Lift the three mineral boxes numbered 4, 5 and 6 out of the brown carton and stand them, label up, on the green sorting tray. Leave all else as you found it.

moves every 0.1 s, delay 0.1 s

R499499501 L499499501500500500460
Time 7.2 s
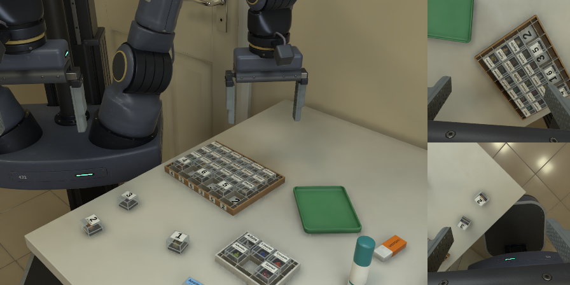C531 R439583397500600500400500491110e379523447 L526598434500600500400500491110e488516499

L496500502500503500460
L491501504500508500460
L482502506500513500500
L473504509500516500460
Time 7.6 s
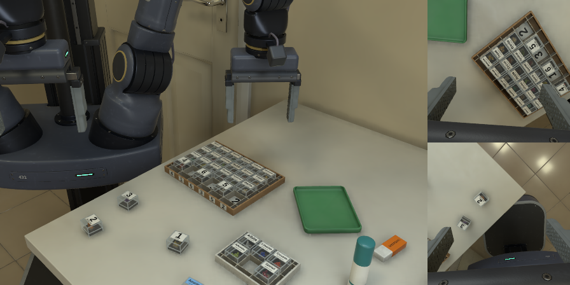C531 R439583397500600500400500491110e379523447 L523598435500600500400500499092e488516500

L465507512500518500462
L459511514500519500500
L456515515500519500500
L457518515500519500500
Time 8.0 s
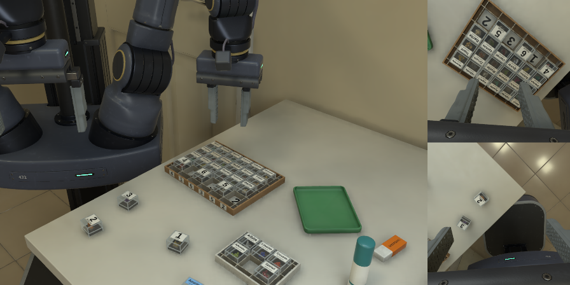C531 R439583397500600500400500491110e379523447 L508602440500600500403500526046e484516507

L461521514500519500500
L464524513500519500500
L472524510500518501500
L478522507500519501500
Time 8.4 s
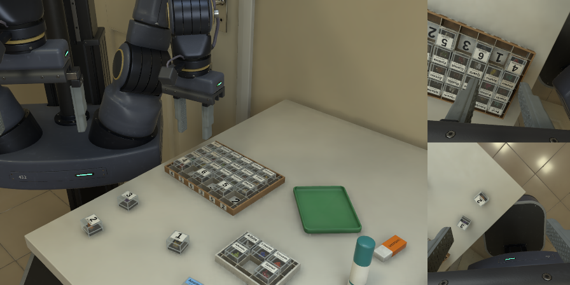C531 R439583397500600500400500491110e379523447 L492612445501600500414500552046e482516513

L485517505500517500500
L491511504500514500500
L496506503500509500500
hold
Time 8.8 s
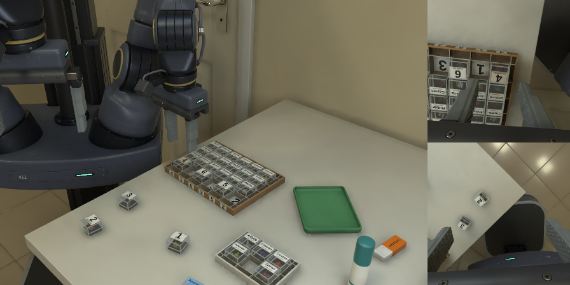C531 R439583397500600500400500491110e379523447 L486619446500600500429500570046e484516511

hold
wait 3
L498499501
hold
hold
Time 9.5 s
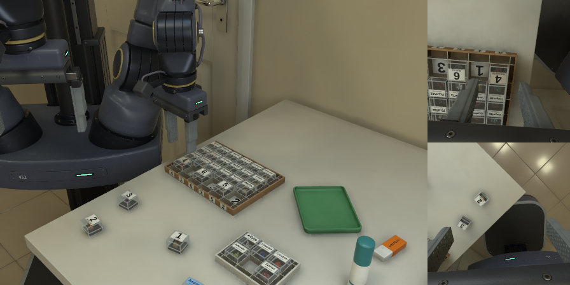C531 R439583397500600500400500491110e379523447 L486619446500600500430500571046e484516511

hold
L500504501
L500510501
L499515501
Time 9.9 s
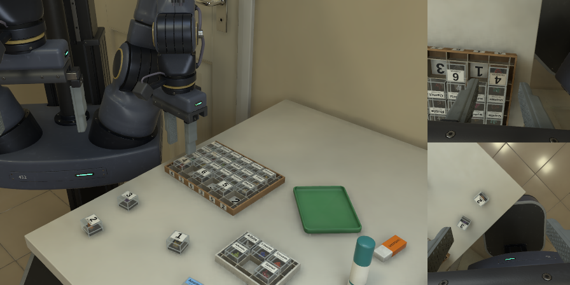C531 R439583397500600500400500491110e379523447 L486621447500600500430500571046e484516510

L499517501
L499515501
L499512501
L499509501
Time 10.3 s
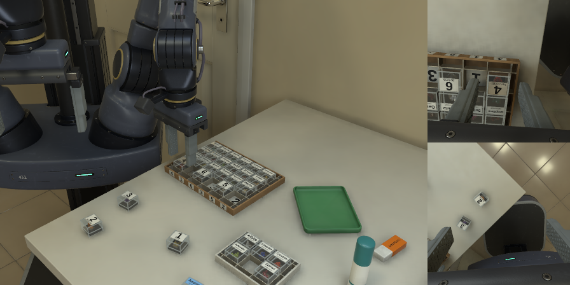C531 R439583397500600500400500491110e379523447 L486628447500600500430500571046e487516505

L499505501
hold
hold
L500499501499500500475
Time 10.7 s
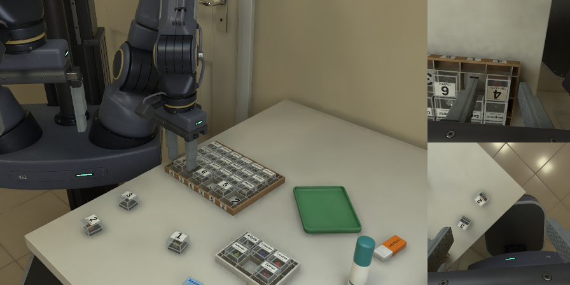C531 R439583397500600500400500491110e379523447 L486630447500600500430500571046e488516502

hold
L499500501500500500500
hold
L499499500
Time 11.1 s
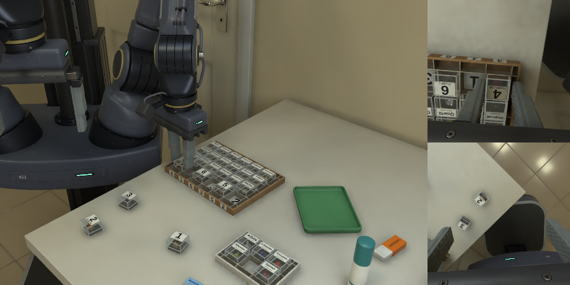C531 R439583397500600500400500491110e379523447 L486630447500600500430500571028e487516502

hold
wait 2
L499495501500500500490
L499489501
L499482501
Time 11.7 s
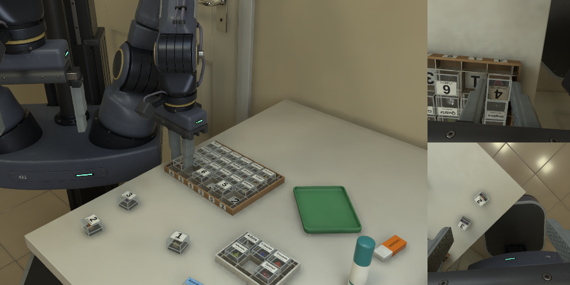C531 R439583397500600500400500491110e379523447 L486629447500600500430500571027e487516503

L501478500
L509477494500497500500
L519479488500493500500
L530485482500490500500
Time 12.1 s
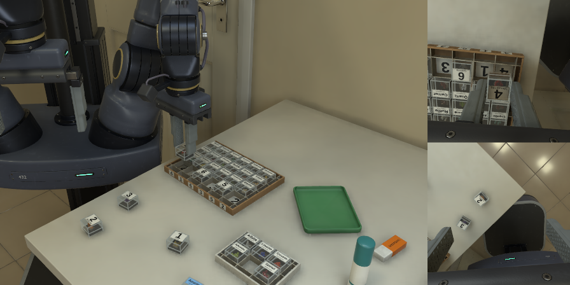C531 R439583397500600500400500491110e379523447 L489620445500600500428500569027e485516509

L539490476500488500500
L543495473500487500500
L544498473500486499500
L544499474500486499500
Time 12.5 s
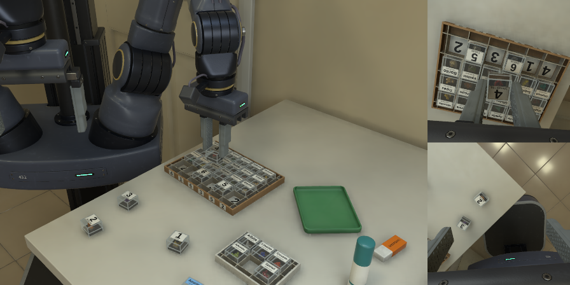C531 R439583397500600500400500491110e379523447 L506616434499600500416499555027e488516500

L543499475500487499500
L543499473499487499500
L543500473499487499500
L543500474500487499500
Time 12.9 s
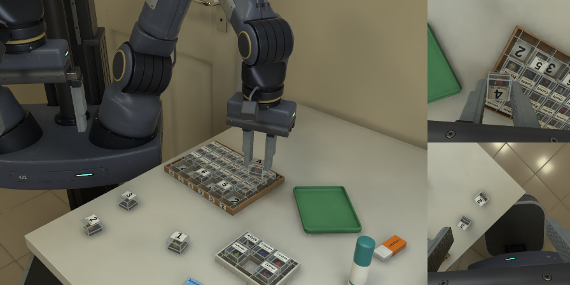C531 R439583397500600500400500491110e379523447 L525616423500600500407500537027e495519486

L544500474500486499500
L540501475499487500500
L537503477499487500500
L531507481499487499500
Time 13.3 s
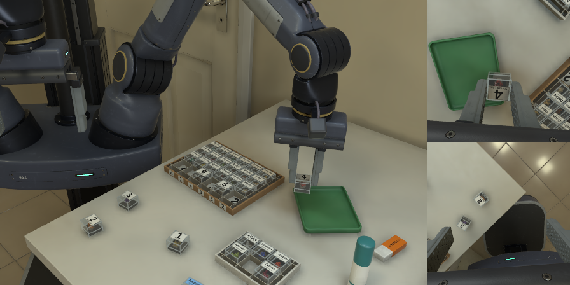C531 R439583397500600500400500491110e379523447 L544617412499600500402499518027e503526472

L524510485500487499500
L514509491500489499500
L508508495500492499500
L503504498499495500500
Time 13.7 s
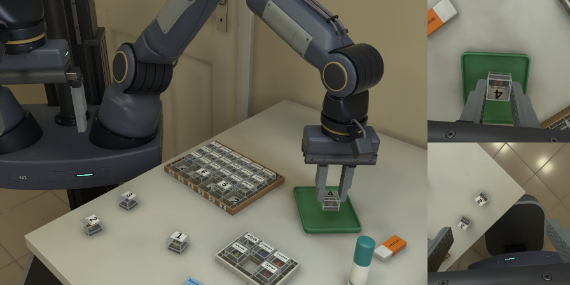C531 R439583397500600500400500491110e379522447 L554621406500600500400500500027e508533463

L500500500499498500500
hold
hold
hold
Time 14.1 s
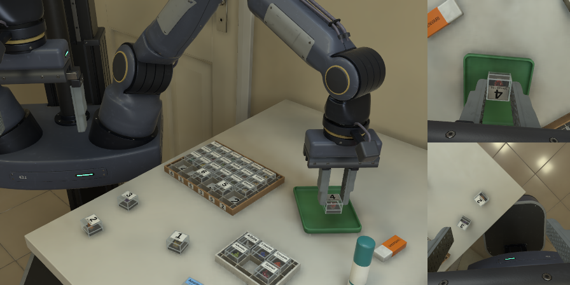C531 R439583397500600500400500491110e379522447 L554622405500600500400500497027e509534462

hold
L500506501
L500513501
L500515501
L499512501
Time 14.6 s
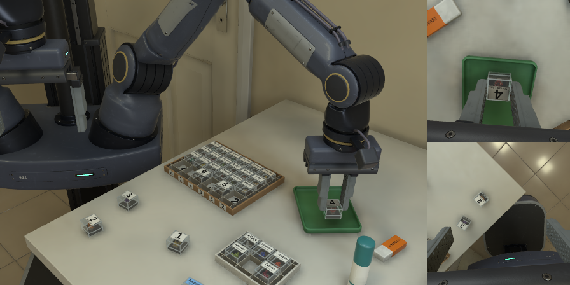C531 R439583397500600500400500491110e379523447 L555626405500600500400500497027e509535462

L499508501
L499504501
L499501501
L499500501500500500519
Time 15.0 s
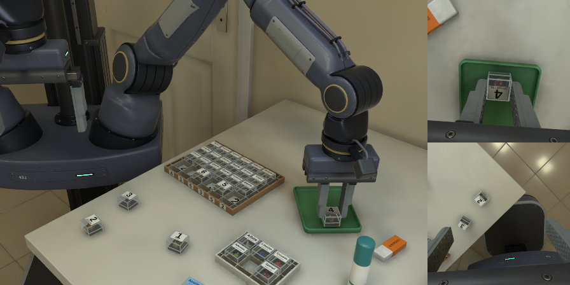C531 R439583397500600500400500491110e379522447 L555629405500600500400500497027e510536461

hold
L499499500
hold
hold
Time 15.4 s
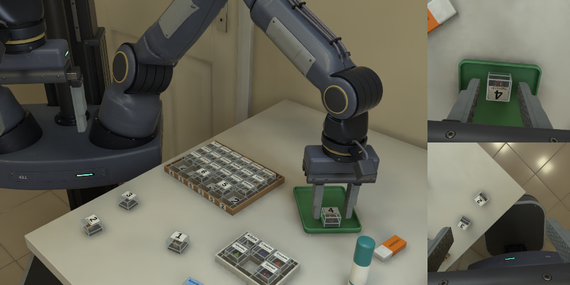C531 R439583397500600500400500491110e379522447 L555630405500600500400500497046e510536460

hold
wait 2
L499491501
L497484502500501500500
L490477505500505500500
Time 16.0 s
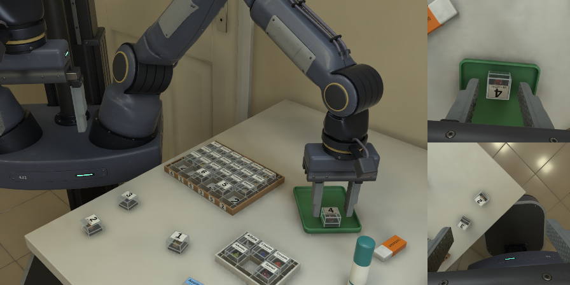C531 R439583397500600500400500491110e379523447 L555627405500600500400500497046e510536461

L481476508500509500500
L470479513500513499500
L461486517500516500500
L456492520500518500500
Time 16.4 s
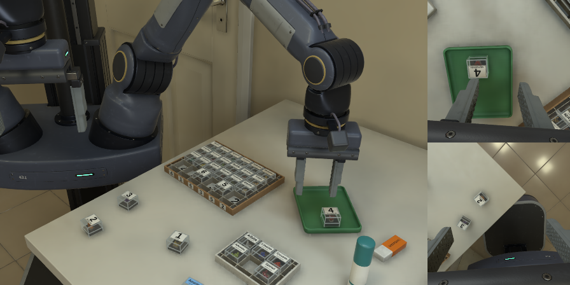C531 R439583397500600500400500491110e379522447 L545619409500600500401500513046e505529467

L455496520500518500500
L454498520500518500500
L454499520501517500500
L458501518501517501500
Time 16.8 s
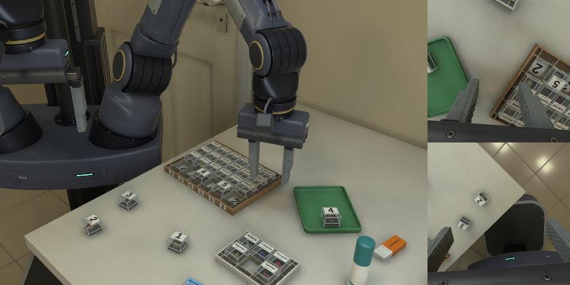C531 R439583397500600500400500491110e379523447 L526618417501600500408501539046e498521479

L462503517500517501500
L468505514500518500500
L475506511500517500500
L483507507500515501500
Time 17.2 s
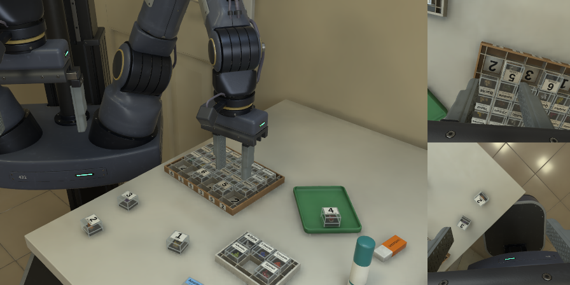C531 R439583397500600500400500491110e379523447 L511620424501600500421501561046e494518487

L490506505500511501500
L496503503500506500500
hold
hold
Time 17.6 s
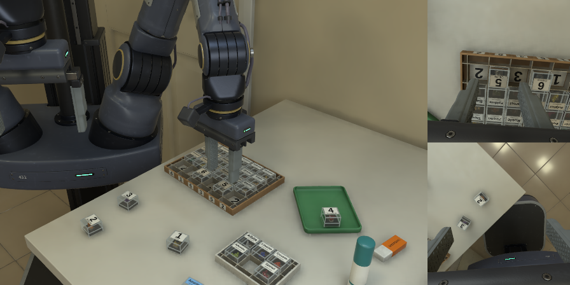C531 R439583397500600500400500491110e379523447 L507622425500600500430500572046e493518488

L499502500
L499506501
L499510501
L499511501
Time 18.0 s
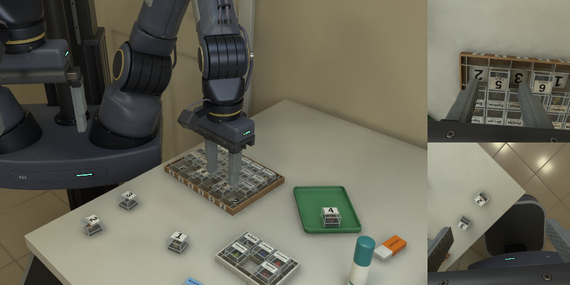C531 R439583397500600500400500491110e379523447 L507624425500600500430500571046e494518487

L499512501
L499511501
L499508501
L499505500
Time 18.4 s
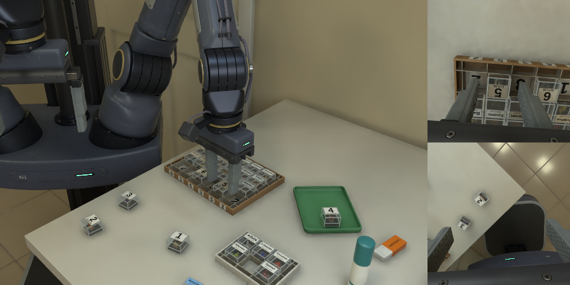C531 R439583397500600500400500491110e379523447 L507629425500600500430500571046e495519484

hold
hold
L499499501500500500475
hold
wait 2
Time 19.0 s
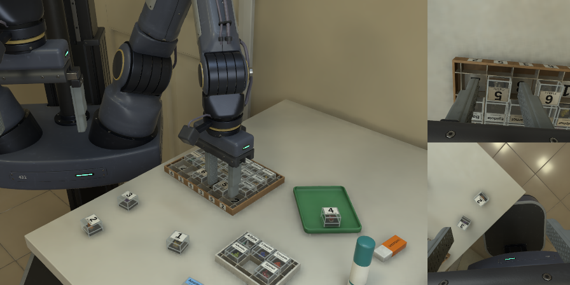C531 R439583397500600500400500491110e379523447 L507630425500600500430500571046e496520483

hold
hold
hold
hold
hold
L499499501500500500490
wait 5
L499494501
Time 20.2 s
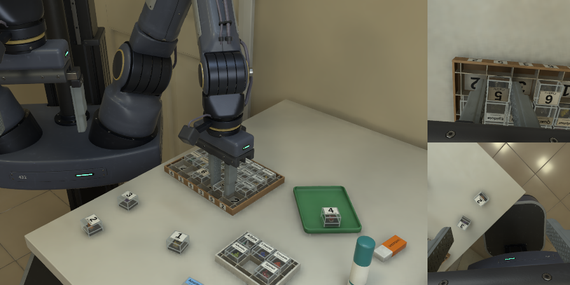C531 R439583397500600500400500491110e379523447 L507630425500600500430500571027e496520483

L499489501
L499482500
L501478500
L509478498500496500500
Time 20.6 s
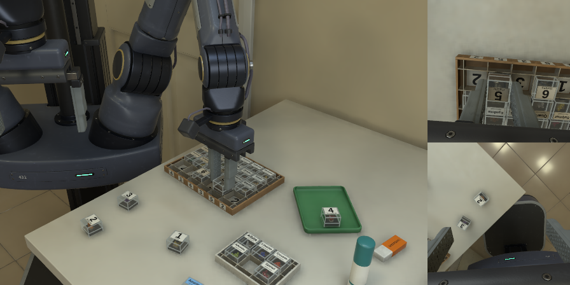C531 R439583397500600500400500491110e379523447 L507626425500600500430500571027e494519486

L518480496500491500500
L529485493500487500500
L538490491500484499500
L543495490500482500500
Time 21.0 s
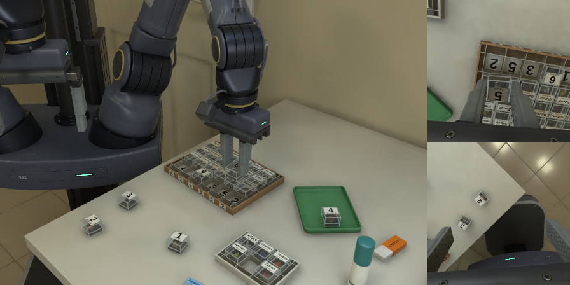C531 R439583397500600500400500491110e379523447 L515618423500600500422500563027e494518487

L544497490500482500500
L545499490500482499500
L544500490500483499500
L540503491500483499500
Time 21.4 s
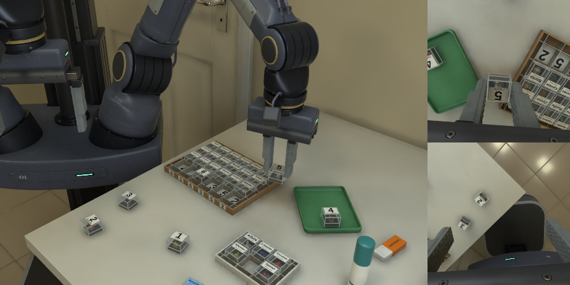C531 R439583397500600500400500491110e379523447 L534616419500600500408500539027e499522479

L536505491500482499500e517515482
L528508493499482499500
L521509496499483499500
L512508497500486500500
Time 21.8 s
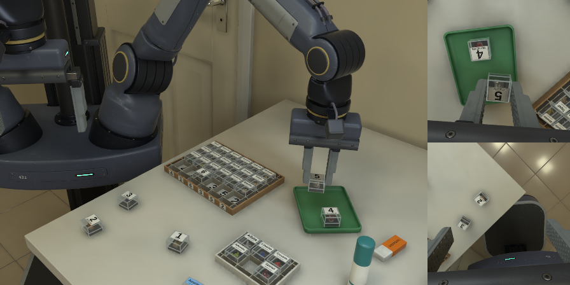C531 R439583397500600500400500491110e379522447 L550619415500600500401500514027e506528471

L507507499500489500500
L503503500500494500500
hold
hold
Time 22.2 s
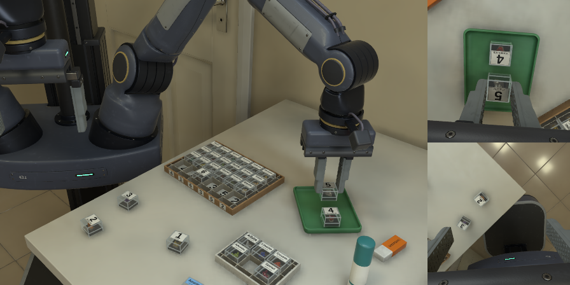C531 R439583397500600500400500491110e379522447 L554622414500600500400500497027e508530468

hold
hold
L498499501
hold
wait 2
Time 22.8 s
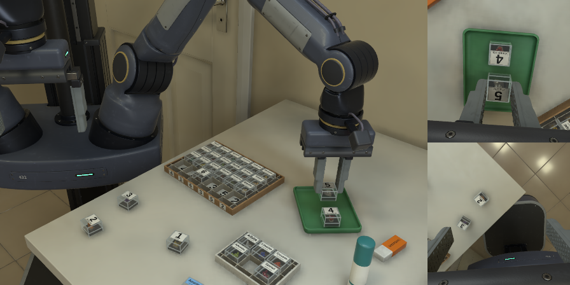C531 R439583397500600500400500491110e379522447 L554622414500600500400500498027e508530468

L499506500
L499513500
L499515501
L499511501
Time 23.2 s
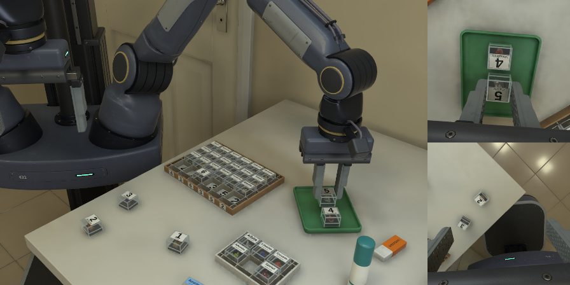C531 R439583397500600500400500491110e379522447 L554626414500600501400500498027e509531467

L499508501
L500504501
L499501501
L499500501499500499519
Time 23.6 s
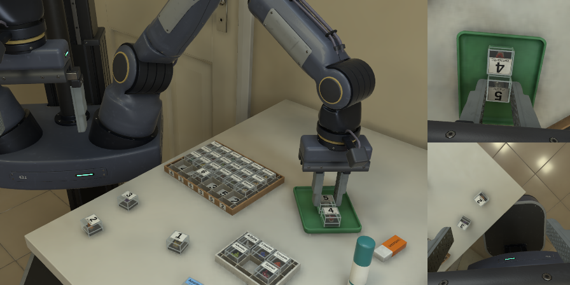C531 R439583397500600500400500491110e379522447 L554629414500600500400500498027e510533466

hold
L499499501500500500500
hold
hold
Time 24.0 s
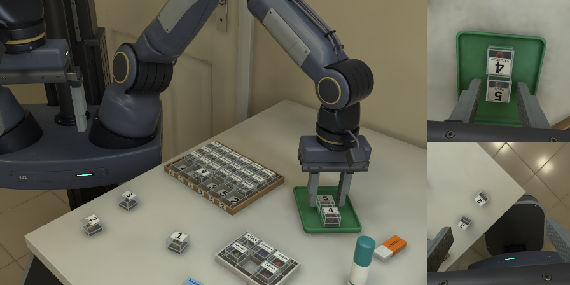C531 R439583397500600500400500491110e379522447 L554630414500600500400500498046e509532466

hold
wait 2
L499491501
L498483501
L488476505500504500500
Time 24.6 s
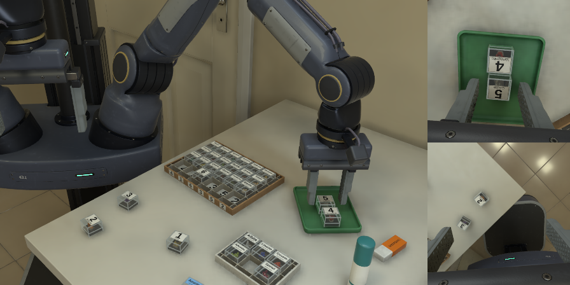C531 R439583397500600500400500491110e379522447 L554627414500600500400500498046e509532466

L477475509500509500500
L463478515500514500500
L454486519500516500500
L449493521500517500500
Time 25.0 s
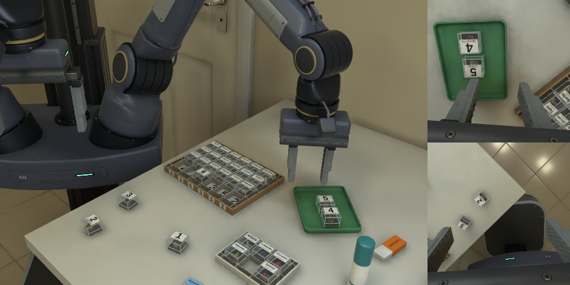C531 R439583397500600500400500491110e379522447 L542619418500600500401500513046e503525474

L447497521500518500500
L448499521500518500500
L448499521500518500500
L449501520501517501500
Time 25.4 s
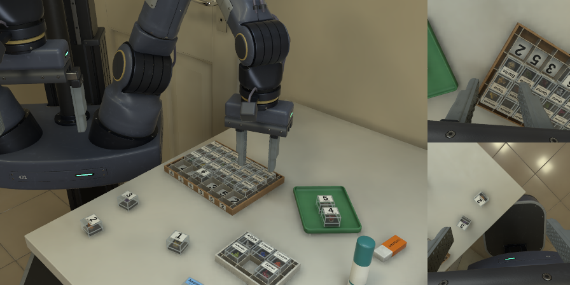C531 R439583397500600500400500491110e379523447 L520618427501600499408501539046e495519487

L451502519501517501500
L459505517500518500500
L468507513500517500500
L478507509501514501500
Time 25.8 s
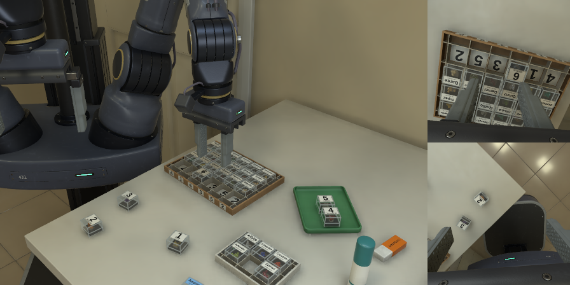C531 R439583397500600500400500491110e379523447 L501619434501600499421501561046e490516497

L487506505500511501500
L494504503500507500500
hold
hold
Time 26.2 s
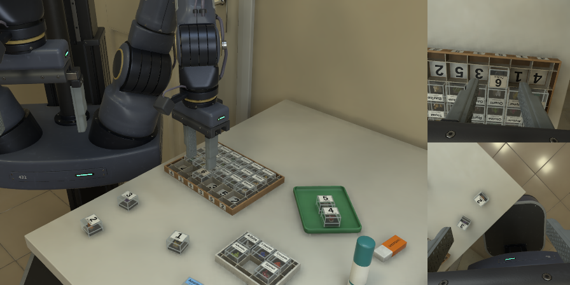C531 R439583397500600500400500491110e379523447 L497622436501600500431500572046e489516498

hold
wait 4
L500503501
L500506501
L499509501
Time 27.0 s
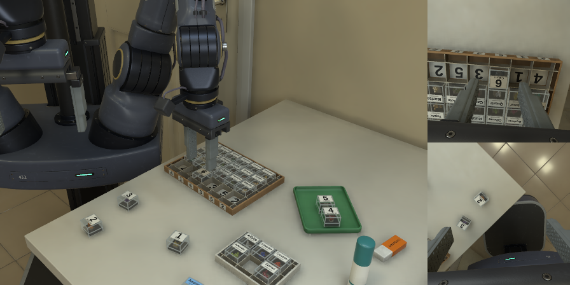C531 R439583397500600500400500491110e379523447 L497623436500600500430500572046e489516498

L499511501
L499512501
L499512501
L499509501
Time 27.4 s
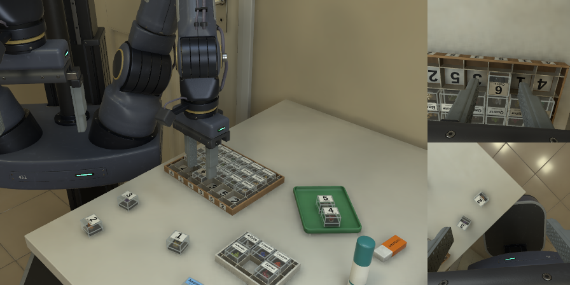C531 R439583397500600500400500491110e379523447 L497628436500600500430500572046e491517494

L499505501
hold
hold
L499499500500500500475
hold
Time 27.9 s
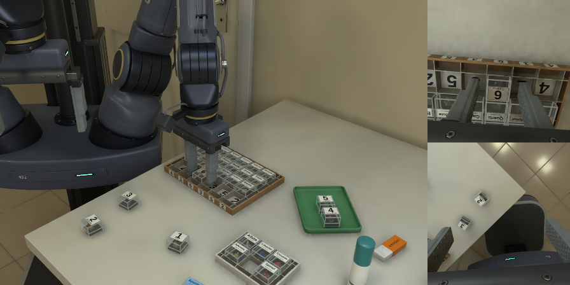C531 R439583397500600500400500491110e379523447 L497630436500600500430500572046e492517492

hold
hold
hold
hold
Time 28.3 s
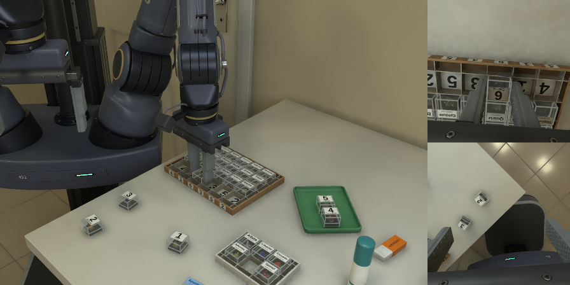C531 R439583397500600500400500491110e379523447 L497630436500600500430500572027e492517492

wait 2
L499495501499500500490
L499489501
L499482501500500500500
L501478500500499500500
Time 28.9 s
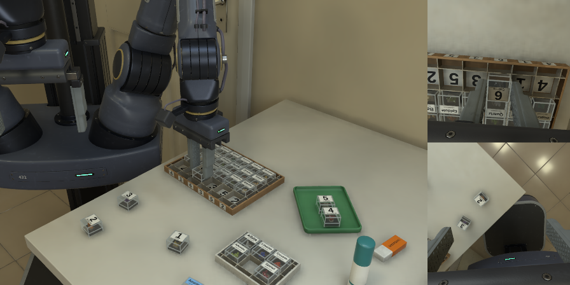C531 R439583397500600500400500491110e379523447 L497627436500600500430500572027e491517494

L511477498500495500500
L523478495500491500500
L536485492501487500500
L546490489500484500500
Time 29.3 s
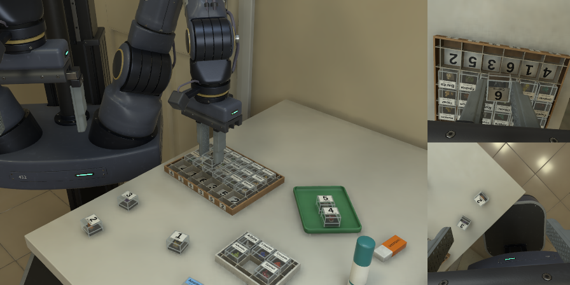C531 R439583397500600500400500491110e379523447 L504618434500600500424500565027e489516499

L550496488500483500500
L553498488500482499500
L552499489500482499500
L549499489500482499500
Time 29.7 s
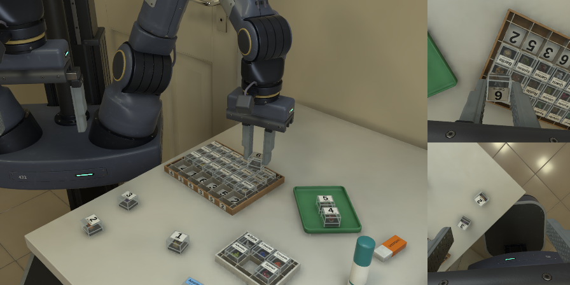C531 R439583397500600500400500491110e379523447 L526617429499600500410499543027e493518490

L549502489500482499500
L546505489500482499500
L539507491499482499500
L528509494499483499500
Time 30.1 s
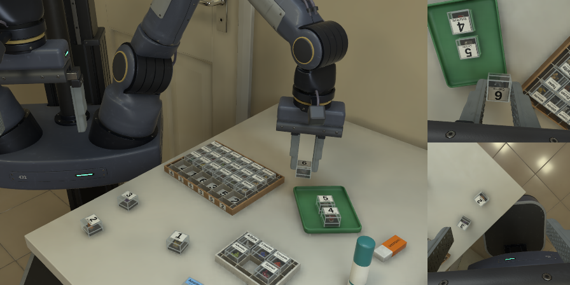C531 R439583397500600500400500491110e379523447 L547618424500600501402500517027e501523478

L518510496499485499500
L509508498500489500500
L503504500500494500500
hold
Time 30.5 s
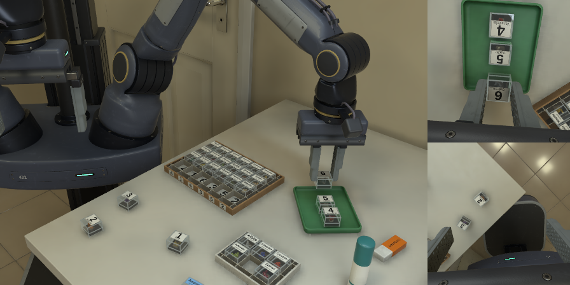C531 R439583397500600500400500491110e379522447 L554622423500600500400500498027e505527472

L499499501
hold
L499501501
L499506501
L499512501
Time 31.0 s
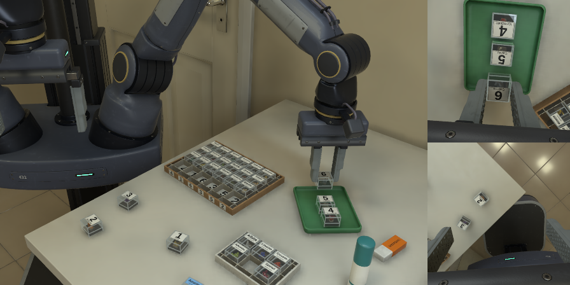C531 R439583397500600500400500491110e379522447 L554623423500600500400500497027e505527472

L499514501
L499513501
L499508501
L499504501
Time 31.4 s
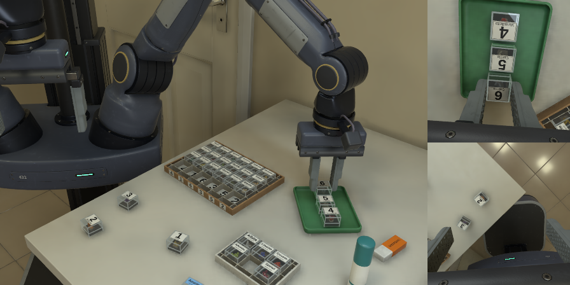C531 R439583397500600500400500491110e379523447 L554628423500600500400500497027e507529470

hold
L499500500
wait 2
L499500501500500500519
hold
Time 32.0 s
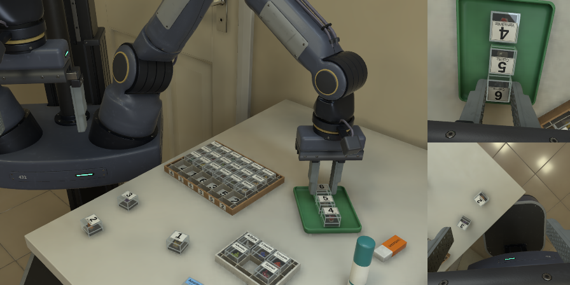C531 R439583397500600500400500491110e379522447 L554630423500600500400500497027e507529470

hold
hold
hold
hold
L499494500
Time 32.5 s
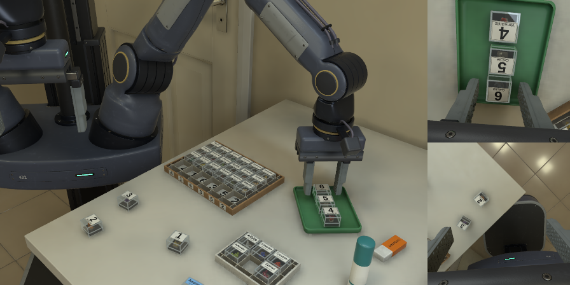C531 R439583397500600500400500491110e379523447 L554630423500600500400500497046e507529470

L499487500
L499479501
L499471501
L499464501
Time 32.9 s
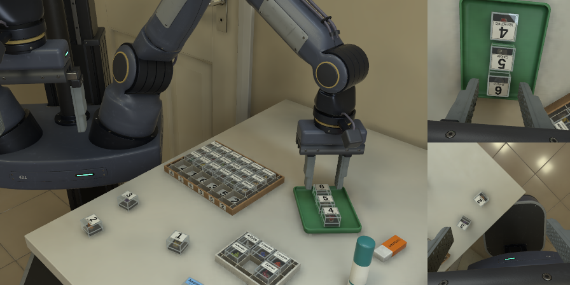C531 R439583397500600500400500491110e379522447 L554625423500600500400500497046e506528471

L499460501
L499463501
L499468500
L499477500
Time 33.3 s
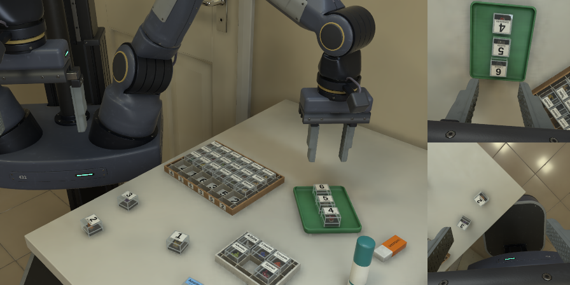C531 R439583397500600500400500491110e379522447 L554610423500600500400500497046e502524476

L499484501
L499491501
hold
hold
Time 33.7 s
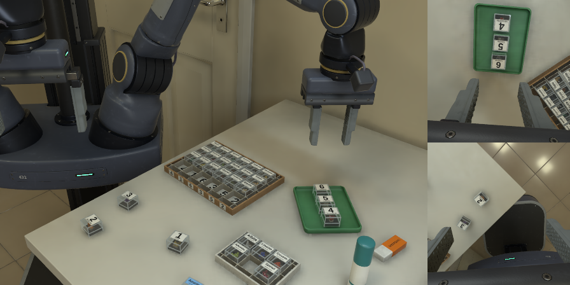C531 R439583397500600500400500491110e379523447 L554603423500600500400500497046e501523477

hold
hold
hold
hold
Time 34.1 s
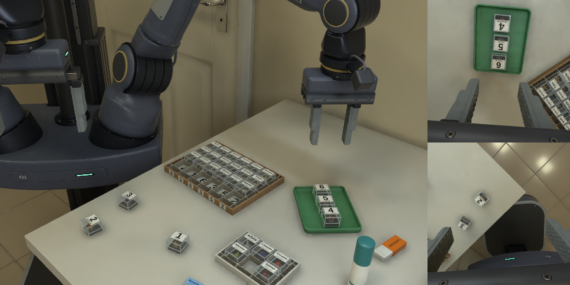C531 R439583397500600500400500491110e379523447 L554602423500600500400500497046e501523477

hold
hold
hold
hold
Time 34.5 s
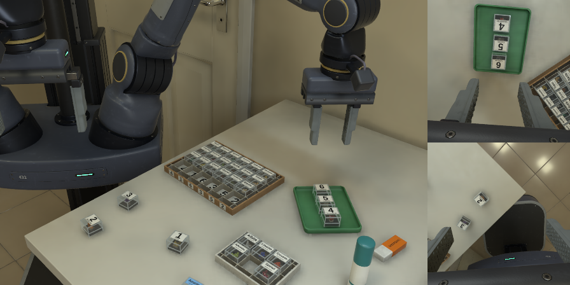C531 R439583397500600500400500491110e379523447 L554603423500600500400500497046e501523477

done
